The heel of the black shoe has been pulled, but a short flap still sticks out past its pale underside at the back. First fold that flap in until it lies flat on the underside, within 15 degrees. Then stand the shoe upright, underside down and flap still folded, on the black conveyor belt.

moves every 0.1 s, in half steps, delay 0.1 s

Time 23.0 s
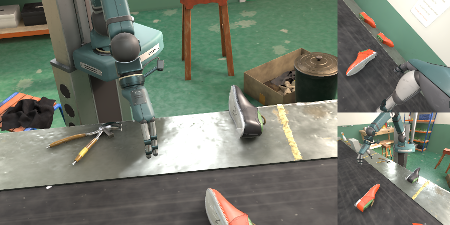C535 R473692500499600500524500403096t515488623i521606624m504606625e444605607

hold
R518506520500492502500
R548514550502480506500
R566516568502474508500
R570518572500470510500
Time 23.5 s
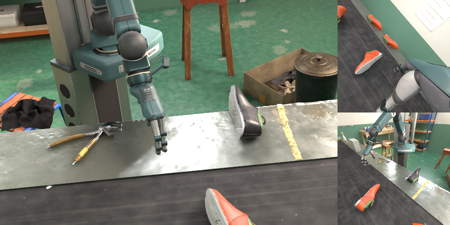C535 R480694507496600500533501406096t515488623i521606624m504606625e446604609

R570520574502470510500
R572520574502470508500
R574518574500470508500
R574518574500468508500
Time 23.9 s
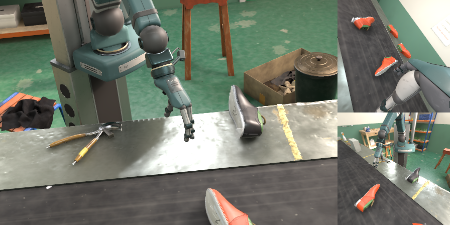C535 R495699523489599498554505416096t515488623i521606624m504606625e449601615

R574520574502468510500
R574520574502468510500
R572520576500466508500
R572518576498466508500
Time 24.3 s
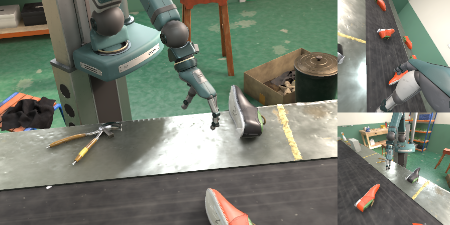C535 R510703539482598495573510432096t515488623i521606624m504606625e454600620

R572518574498468508500
R572520574500468508500
R570518574500468508500
R570518574498466506500
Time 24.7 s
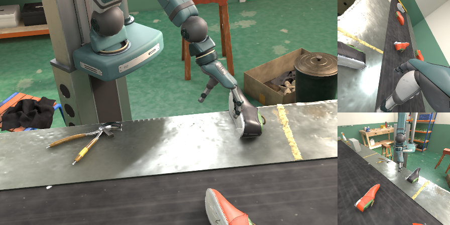C535 R524707554478597489587514452096t515488623i521606624m504606625e459600623

R570520576498466506500
R568520576498466508500
R568518574498468506500
R568518576498468506500
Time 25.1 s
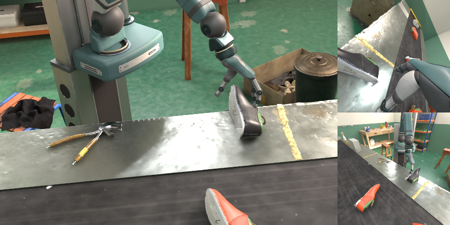C535 R539711570477595481595519476096t515488623i521606624m504606625e466602626

R566520574498468506500
R562520570498470506500
R550526558498474506500
R534532544500482508500
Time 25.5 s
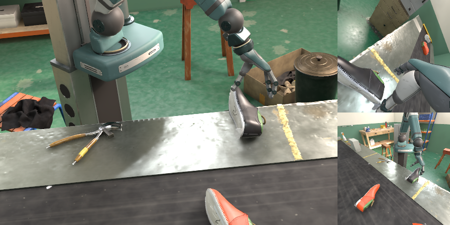C535 R553716584477594474597523498096t515488623i521606624m504606625e474605629

R518538528502490508500
R504542514504494508500
R498532506504498506500
R498512502502500502500
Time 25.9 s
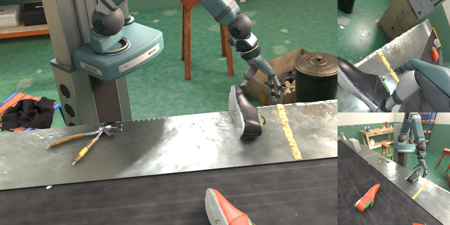C535 R555724589473592473595530506096t515488623i521606624m504606625e481610628

hold
hold
R500504500
R496524498502502506500
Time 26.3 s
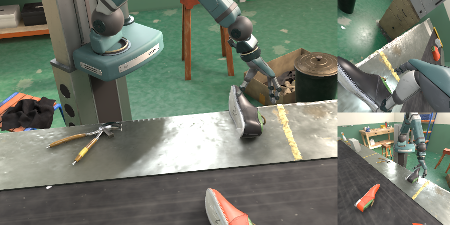C535 R555725589472592474595530506096t515488623i521606624m504606625e482610628

R490544496506502510500
R488554494506502512500
R488552496506502510500t500505501i500495501m500495500
R490542496504502508500
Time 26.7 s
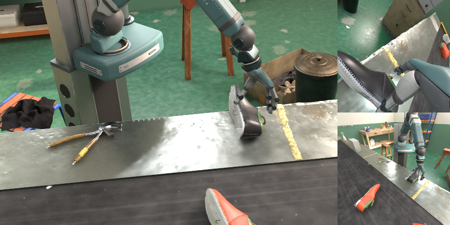C535 R553734588465591477593537506096t515488623i521606624m504606625e486615625

R490534496504502506500i500493501m500495500
R492528498502502504500t500506500i500494500m500495500
R492522498502500504500t500506500i500495500m500495500
R494512498t500501500i500495500m500495500
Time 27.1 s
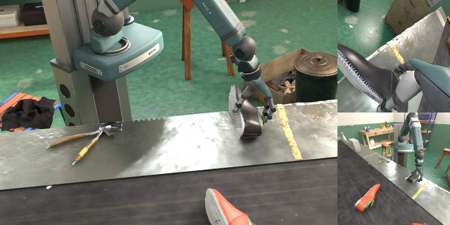C535 R551742588461590480591541506090t515494624i521597625m504600625e490619622

Ri500494500m500495500
R498504500t500500501i500493500m500495500
Ri500493500m500495500
Ri500498501m500495500
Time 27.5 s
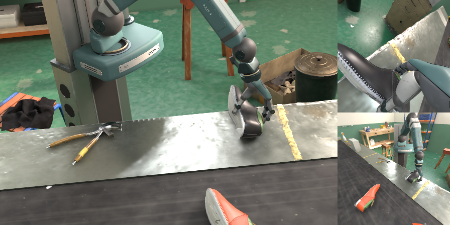C535 R551742588461590480591541506088t514491623i521595625m504594625e490620622

Rm500495500
Rt501504501m500495500
Rt501503501m500495500
Ri500499500m500495500
Rm500499500
R496496498500502498500t501515503i500493501m500497500
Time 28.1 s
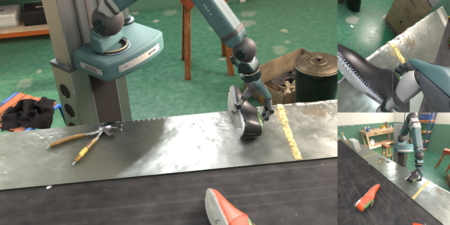C535 R551742588461590480591541506087t514490623i521595625m504589625e490620622

R496488498498504496500t501527503i499485501m500493499
R494480496498508490500t502537502i499478501m500488499
R492474494496512486500
R490474494496514484500
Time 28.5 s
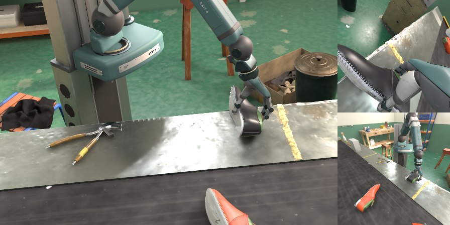C535 R550740588464591481593537501080t516497625i521594626m504591625e488618622

R490472494498514486500i500479500
R494480496498510492500
hold
hold
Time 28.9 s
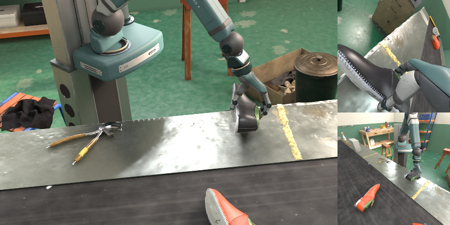C535 R548736587471594482596528493080t516498625i521593625m504591625e483613624

hold
R498492500498508490500
R496488498496518478500
R492486496496522474500
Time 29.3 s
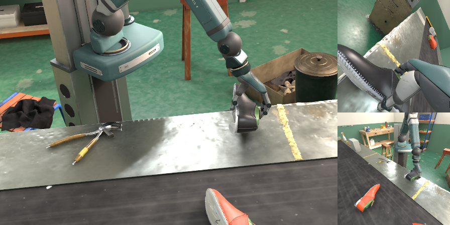C535 R548736586475595482597523488080t516498625i521593625m504591625e483612624

R492488492496522474500t500531500
R490488488496520474500
R488488484496520472500
R486490484496518472500
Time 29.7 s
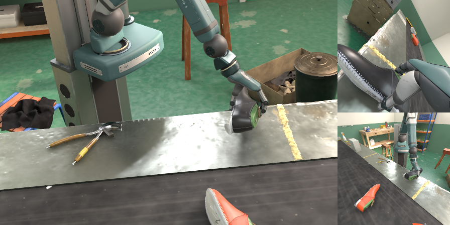C535 R547734584493598481596501472079t516498625i521593625m504591625e478609625

R486490482494516472500
R484490478492516472500
R482492476492514470500
R482494474490512472500
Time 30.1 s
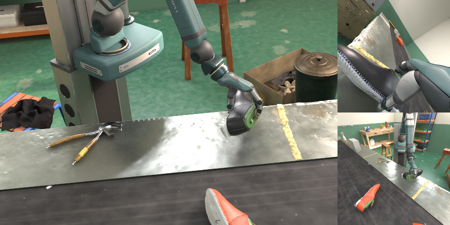C535 R544732579512596476590479461079t516498625i521593625m505591625e477609623

R482496472488512472500
R480498474486510470500
R480498474484510470500
R482500474484508472500
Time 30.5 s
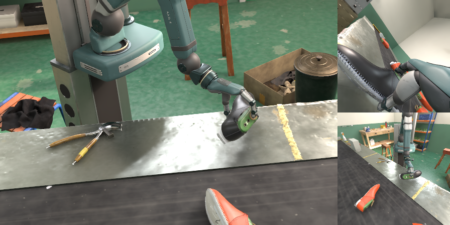C535 R541732573531588464579456457079t516498625i521593626m505591625e479612618

R482502476484508472500
R484508478482508472500
R486514480482506472500i500480500
R488520486482504470500
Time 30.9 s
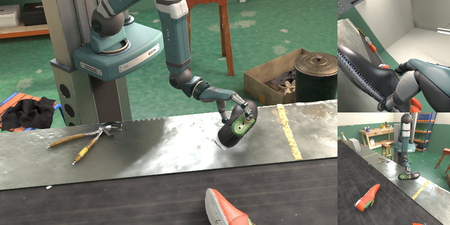C535 R538733567545575451564435460079t516498625i521592626m505591625e484622610

R490522492482504470500
R494516494484502478500t501532500
R496510498490500484500m500487498
R496506500
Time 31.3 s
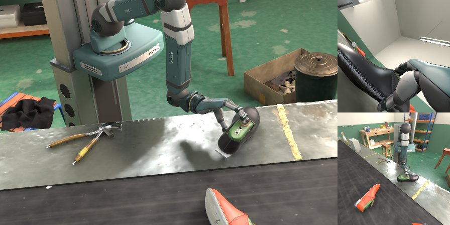C535 R537737565557558442550420468079t516498625i521592626m505591626e491639601

R500506500498500496500t501531500
R500502500t500521502i500488502m499493500
R500498500t499503501i500502501m499506500
Rt499491498i500511499m499514500
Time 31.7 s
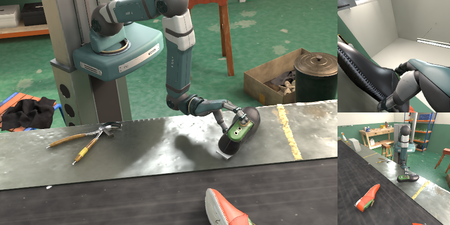C535 R537737566559556441547417469080t516498625i521593626m505591626e493643600

Rt499490498m500515499
Rt500491498i501509498m500514499
Rt500494498i501505499m500505499
Ri500502499m500501500
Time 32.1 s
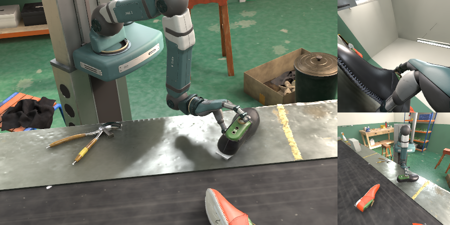C535 R537737565559556441547417469096t515485622i521606624m504608625e493642600

Ri500499500m500498500
Rt500502500
R494496504t500503501
R488494508
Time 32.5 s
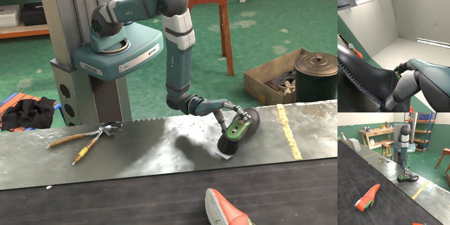C535 R537737566559556441547418469096t515484621i521606624m504607625e493642600

R484494510t500504502
R482496510t500504501
R480498512500500500500t500501501
R480496512500500502500
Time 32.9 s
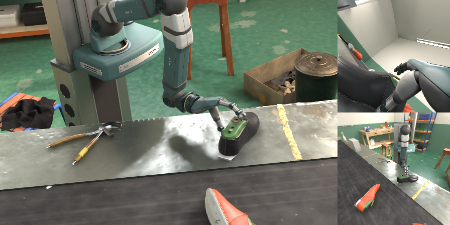C535 R533736568558556441547418469096t515489623i521606624m504607625e492641600

R488492510508500512500
R498486506518500520500
R508486500520498524500
R514492496520498526500
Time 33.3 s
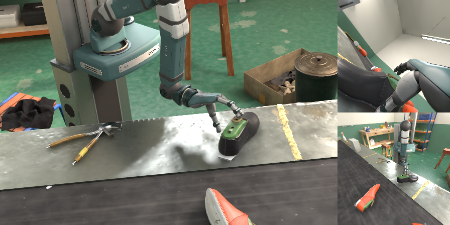C535 R531734570552566446555426462096t515488623i521606624m504606625e489634603

R520498492522498526500
R520502490522498526500
R520506490522498526500
R520510492522498528500
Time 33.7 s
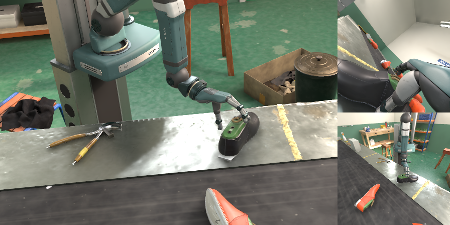C535 R535735568538583459568445453096t515488623i521606624m504606625e483621609

R516512494520498528500
R512514496520498526500
R510518498520498526500
R510520498520498526500
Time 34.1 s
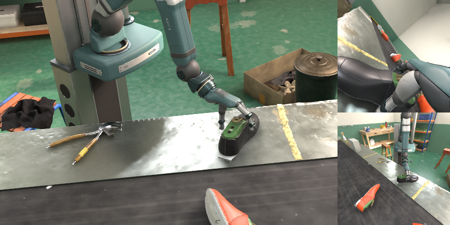C535 R537739568520594473578468447096t515488623i521606624m504606625e479615613

R508524500520498526500
R506524500520500524500
R506524498518500522500
R506520498514498520500
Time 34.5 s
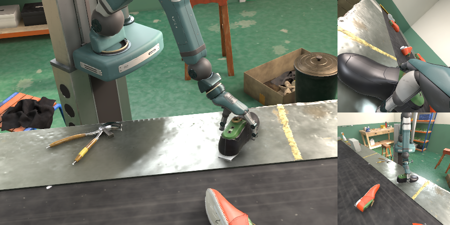C535 R538744568503599488583491444096t515488623i521606624m504606625e479616613

R504512500508498512500
hold
hold
hold
hold
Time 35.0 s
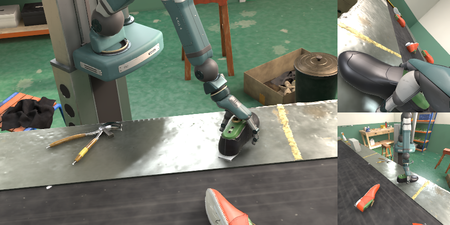C535 R539746568495600493584500445096t515488623i521606624m504606625e481617613

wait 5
R500500500498496502500t500510501i500490501m500494500
R502500498496492504500
R504500498494490504500i500491501m500494500
R504500498494490502500t500506500i500493500m500494500
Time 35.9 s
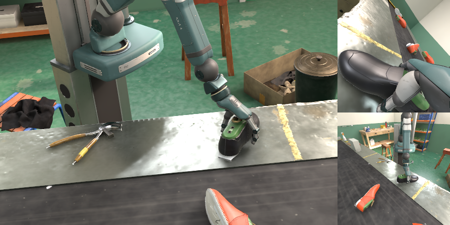C535 R539746568494599491585500447090t515495624i521598625m504602625e481617613

R502500500496494502500t500507500i500493500m500494500
Rt500507500i500493500m500494500
Rt500507500i500493500m500494500
Rt500507500i500493500m500494500
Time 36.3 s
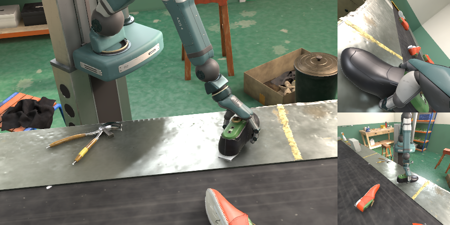C535 R539746568493599488588500452075t515503624i521590625m504595625e481618613

Rt500501500i500493500m500495500
Ri500499500m500495500
Rm500495500
Rm500495500
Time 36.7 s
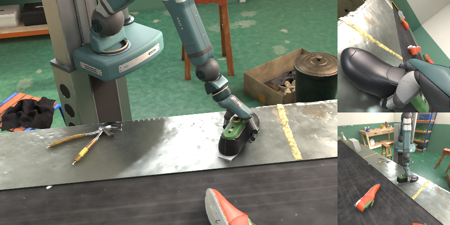C535 R539746568493599488587500452068t515503624i521586625m504588625e481618613

Rm500495500
Rm500495500
R500500498506510496500t500503500i500498500m500500501
R498500496512522492500t500514500i500491500m500497500
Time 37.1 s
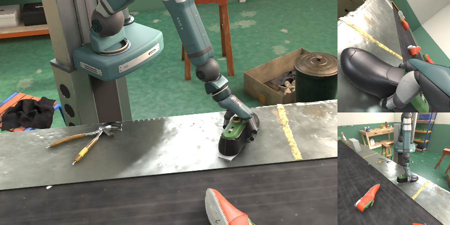C535 R539746568493599489587500451067t515503624i521586625m504584625e481618613

R498500496516528490500t502526499i499484499m500493499
R498500496516530488500t503535496i499480498m500489498
R496500496516530486500t505534496
R496500496514530486500t507534495i499480497m500488497
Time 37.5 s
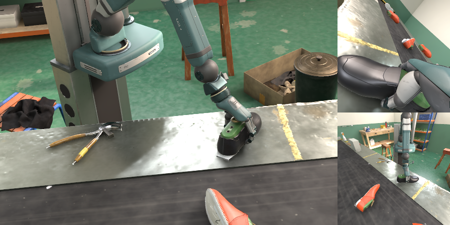C535 R539746567501600501575500434063t512506624i521583625m505584625e481618612

R496502496514528486500m500488498
R494502496514528484500
R494502496512530482500
R496502496512530482500
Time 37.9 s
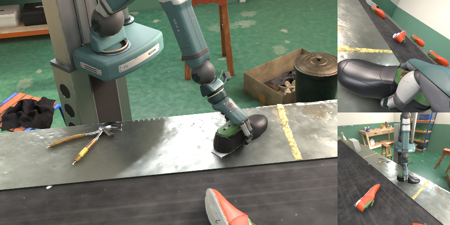C535 R539746567514599510559500419063t514506624i521583625m505584625e480618611

R496502498512528480500
R496504500512528480500
R494504500510528478500
R496504500510526476500t507534495m499488498
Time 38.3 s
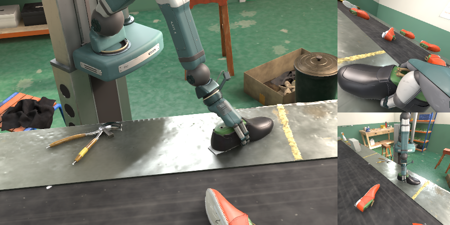C535 R539746567530594514541500409063t514506624i521583625m505584625e480618610

R496502498510526476500
R494500496508526474500
R494492490506524474500
R494484482506524474500
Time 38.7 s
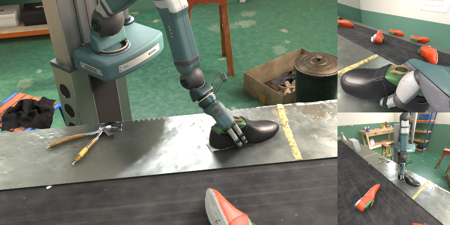C535 R538746566550586511523500403062t515506624i521583625m504584624e480620609

R494482482506524472500
R494482486504522470500
R490482488504522470500
R488484488502520468500
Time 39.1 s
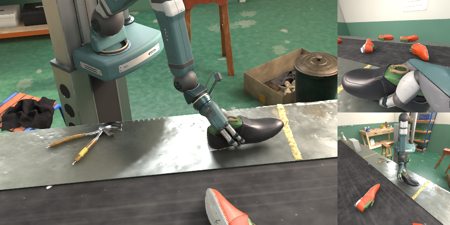C535 R537741561567574504506499400062t517506624i520583625m503584624e479620607

R488484492500518466500t502534495m501489499
R486486494500516468500
R484492496500514470500
R486500498500510476500
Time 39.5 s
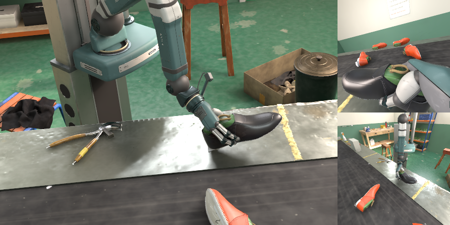C535 R534737558581558494493499400062t517506624i520583625m504583624e479622604

R492506502500506486500
R498508504502502492500
Rt499534495
hold
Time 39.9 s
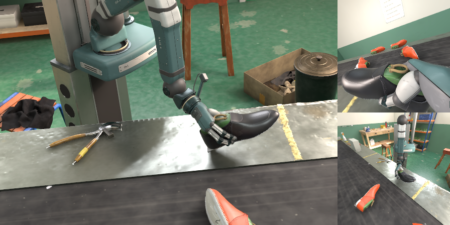C535 R532736558585552491489499401062t518506624i521583625m504583625e479624602

hold
R496514508500500498500
R492518508498500500500t497534495
R490522510498500500500t499534495
R488524510
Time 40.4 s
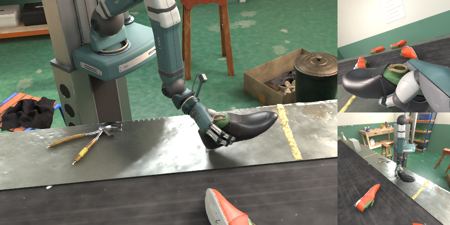C535 R531736558584553490490497401062t519506625i521583625m504583625e479624601

R486524510500502496500
R486524510502502496500
R488520510502502494500
R490516508502502494500
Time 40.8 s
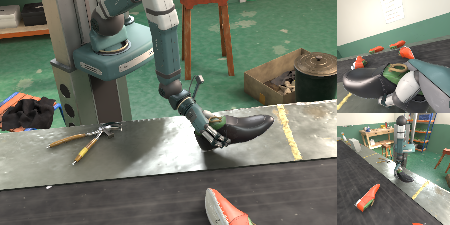C535 R527738558582555489489496401062t520506625i521583625m504583625e478625600

R494514510502502494500
R498512510502502494500
R502510510502500494500
R504510510
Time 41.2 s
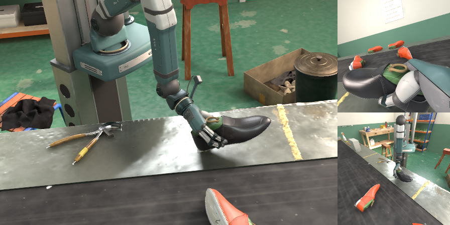C535 R525738558582557488488496401062t520506625i521583625m504583625e477625600

hold
hold
R508516512500496504500
R510522516500490514500
R510526518500488518500
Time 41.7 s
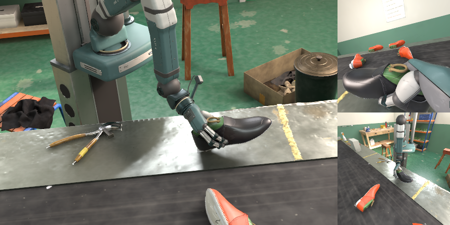C535 R526739558579560490491496401062t519506625i521583625m504583625e477624600

R510526520498488518500
R508526518498488514500
R506526518498490512500
R502526516498494506500
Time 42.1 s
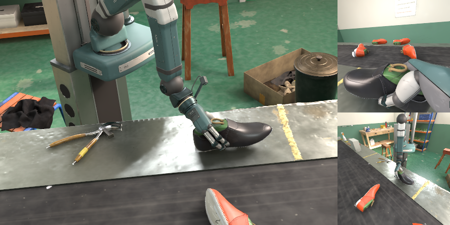C535 R526744561567574497502494400062t520506625i520583625m504583625e477622602

R498526512500498500500
R498524514500498500500
R502524518500498500500
R508522518502498496500
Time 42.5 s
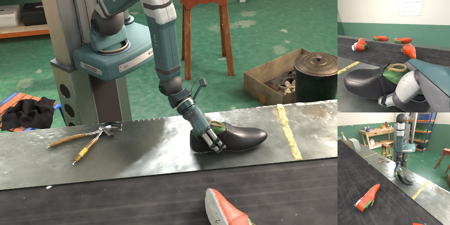C535 R523746560562579497505493400062t520506625i520583625m504583625e476622602

R510518520502498496500
R516506526498494498500
R520492528496490500500
R520474520496492498500
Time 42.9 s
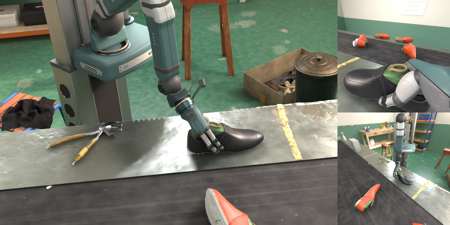C535 R521746561557582499509493401062t518506625i520583625m504583625e475621602

R514460506498496498500
R506454494500500498500t503533495i500480497
R500454488500502496500
R498470492t505533495m500488498
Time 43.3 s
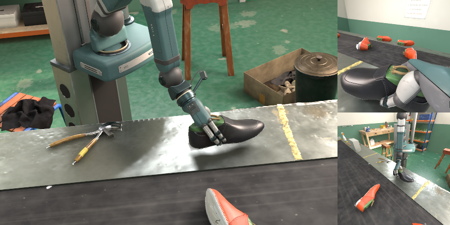C535 R523738561557582499511491401062t515506624i520583625m504584625e472615607

R498488498500500498500
hold
hold
R526498466500500502500
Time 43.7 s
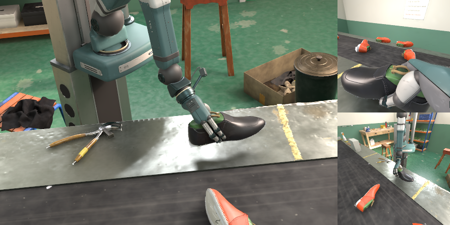C535 R522736560557582498510491401062t517506625i520583625m504584625e470613608

R552498432502500502500t504534495
R560500418502500504500
R558498418502500504500
R556496418500500504500
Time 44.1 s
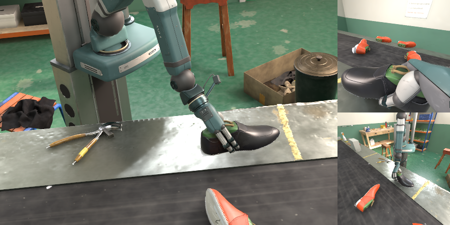C535 R533737546555583499510492401062t518506625i520583625m504583625e473617605

R556496418500500504500
R558498418
R558498418500500502500t504534495
R554500420500498504500
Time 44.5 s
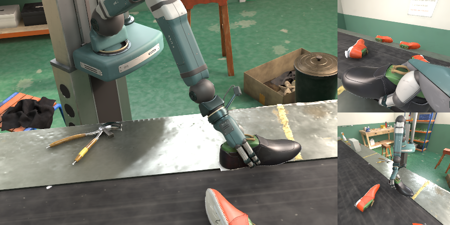C535 R546737529553585500511494401062t518506625i520583625m504583625e477625599

R550504426
R538518442500500500500
R526532462500500500500
R514536478
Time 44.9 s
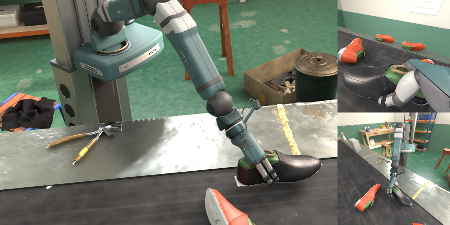C535 R556741515551586501512495401062t520506625i520583625m504583625e482637593

R506534490
R500524496
R500518498500500500500t501526497i500484498m500492498
Rt500509500i500495500m500497500
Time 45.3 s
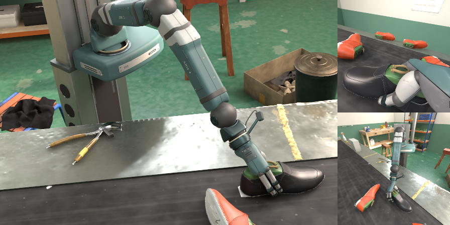C535 R557748512551586501512494401062t520506625i520583625m504583625e484645590

R498502502t500499500i500501500m500501500
Rt500497500i500503500m500503500
Rt500496500i500505500m500505500
Rt497485499i500518500m500518500
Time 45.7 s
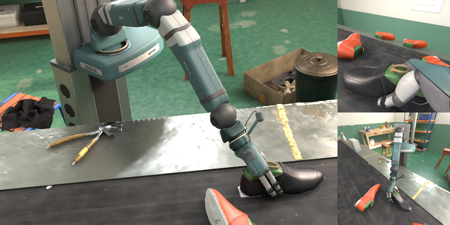C535 R557748512551586501512494401067t521503625i520585625m504585625e484646590

Rt496484498i500519499m500521500
Rt496488498i500512499
Ri501506499
Rt498499500
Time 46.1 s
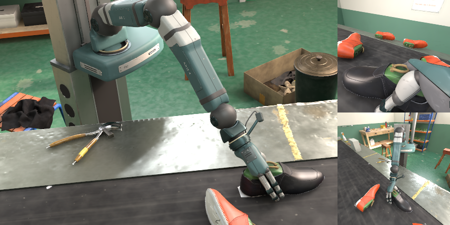C535 R557748512551586501512495401096t517488623i520604625m504606625e484646590

R500496500
R498492500
R494482500
R490470500500502500500
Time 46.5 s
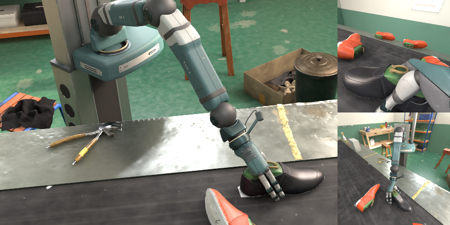C535 R557746512551586501511494401096t515487623i521605625m504607625e483644590

R488454500
R484442500500502500500
R480430500500502500500
R478422500500502500500
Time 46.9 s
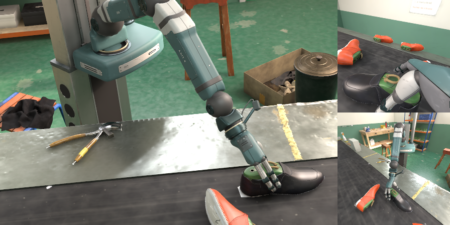C535 R554736512551586500510494401096t515487623i521605625m504607625e481638592

R478418500500502500500
R480422500500502500500
R488448500
R496482500
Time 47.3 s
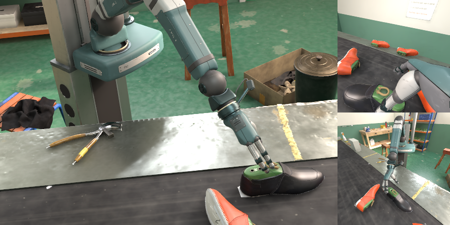C535 R549719512551586499508494401096t515487623i521605625m504607625e475626597

R500500498502500500500
hold
R500500500500500500500
hold
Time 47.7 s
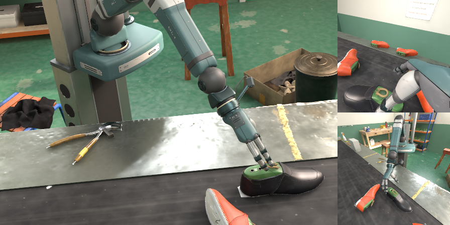C535 R549718512551586499508494400096t515487623i521605625m504607625e474624598

hold
hold
hold
hold
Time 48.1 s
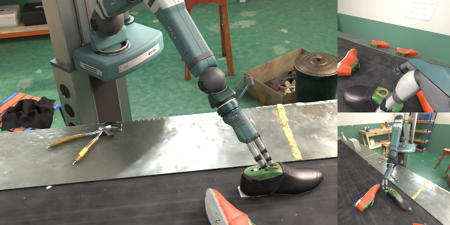C535 R549718512551586499508494400096t515487623i521605625m504607625e474624598

hold
hold
hold
hold
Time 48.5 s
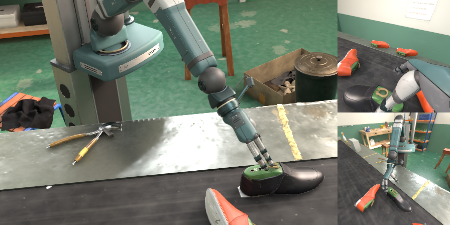C535 R549719512551586499508494400096t515487623i521605625m504607625e474624598

done
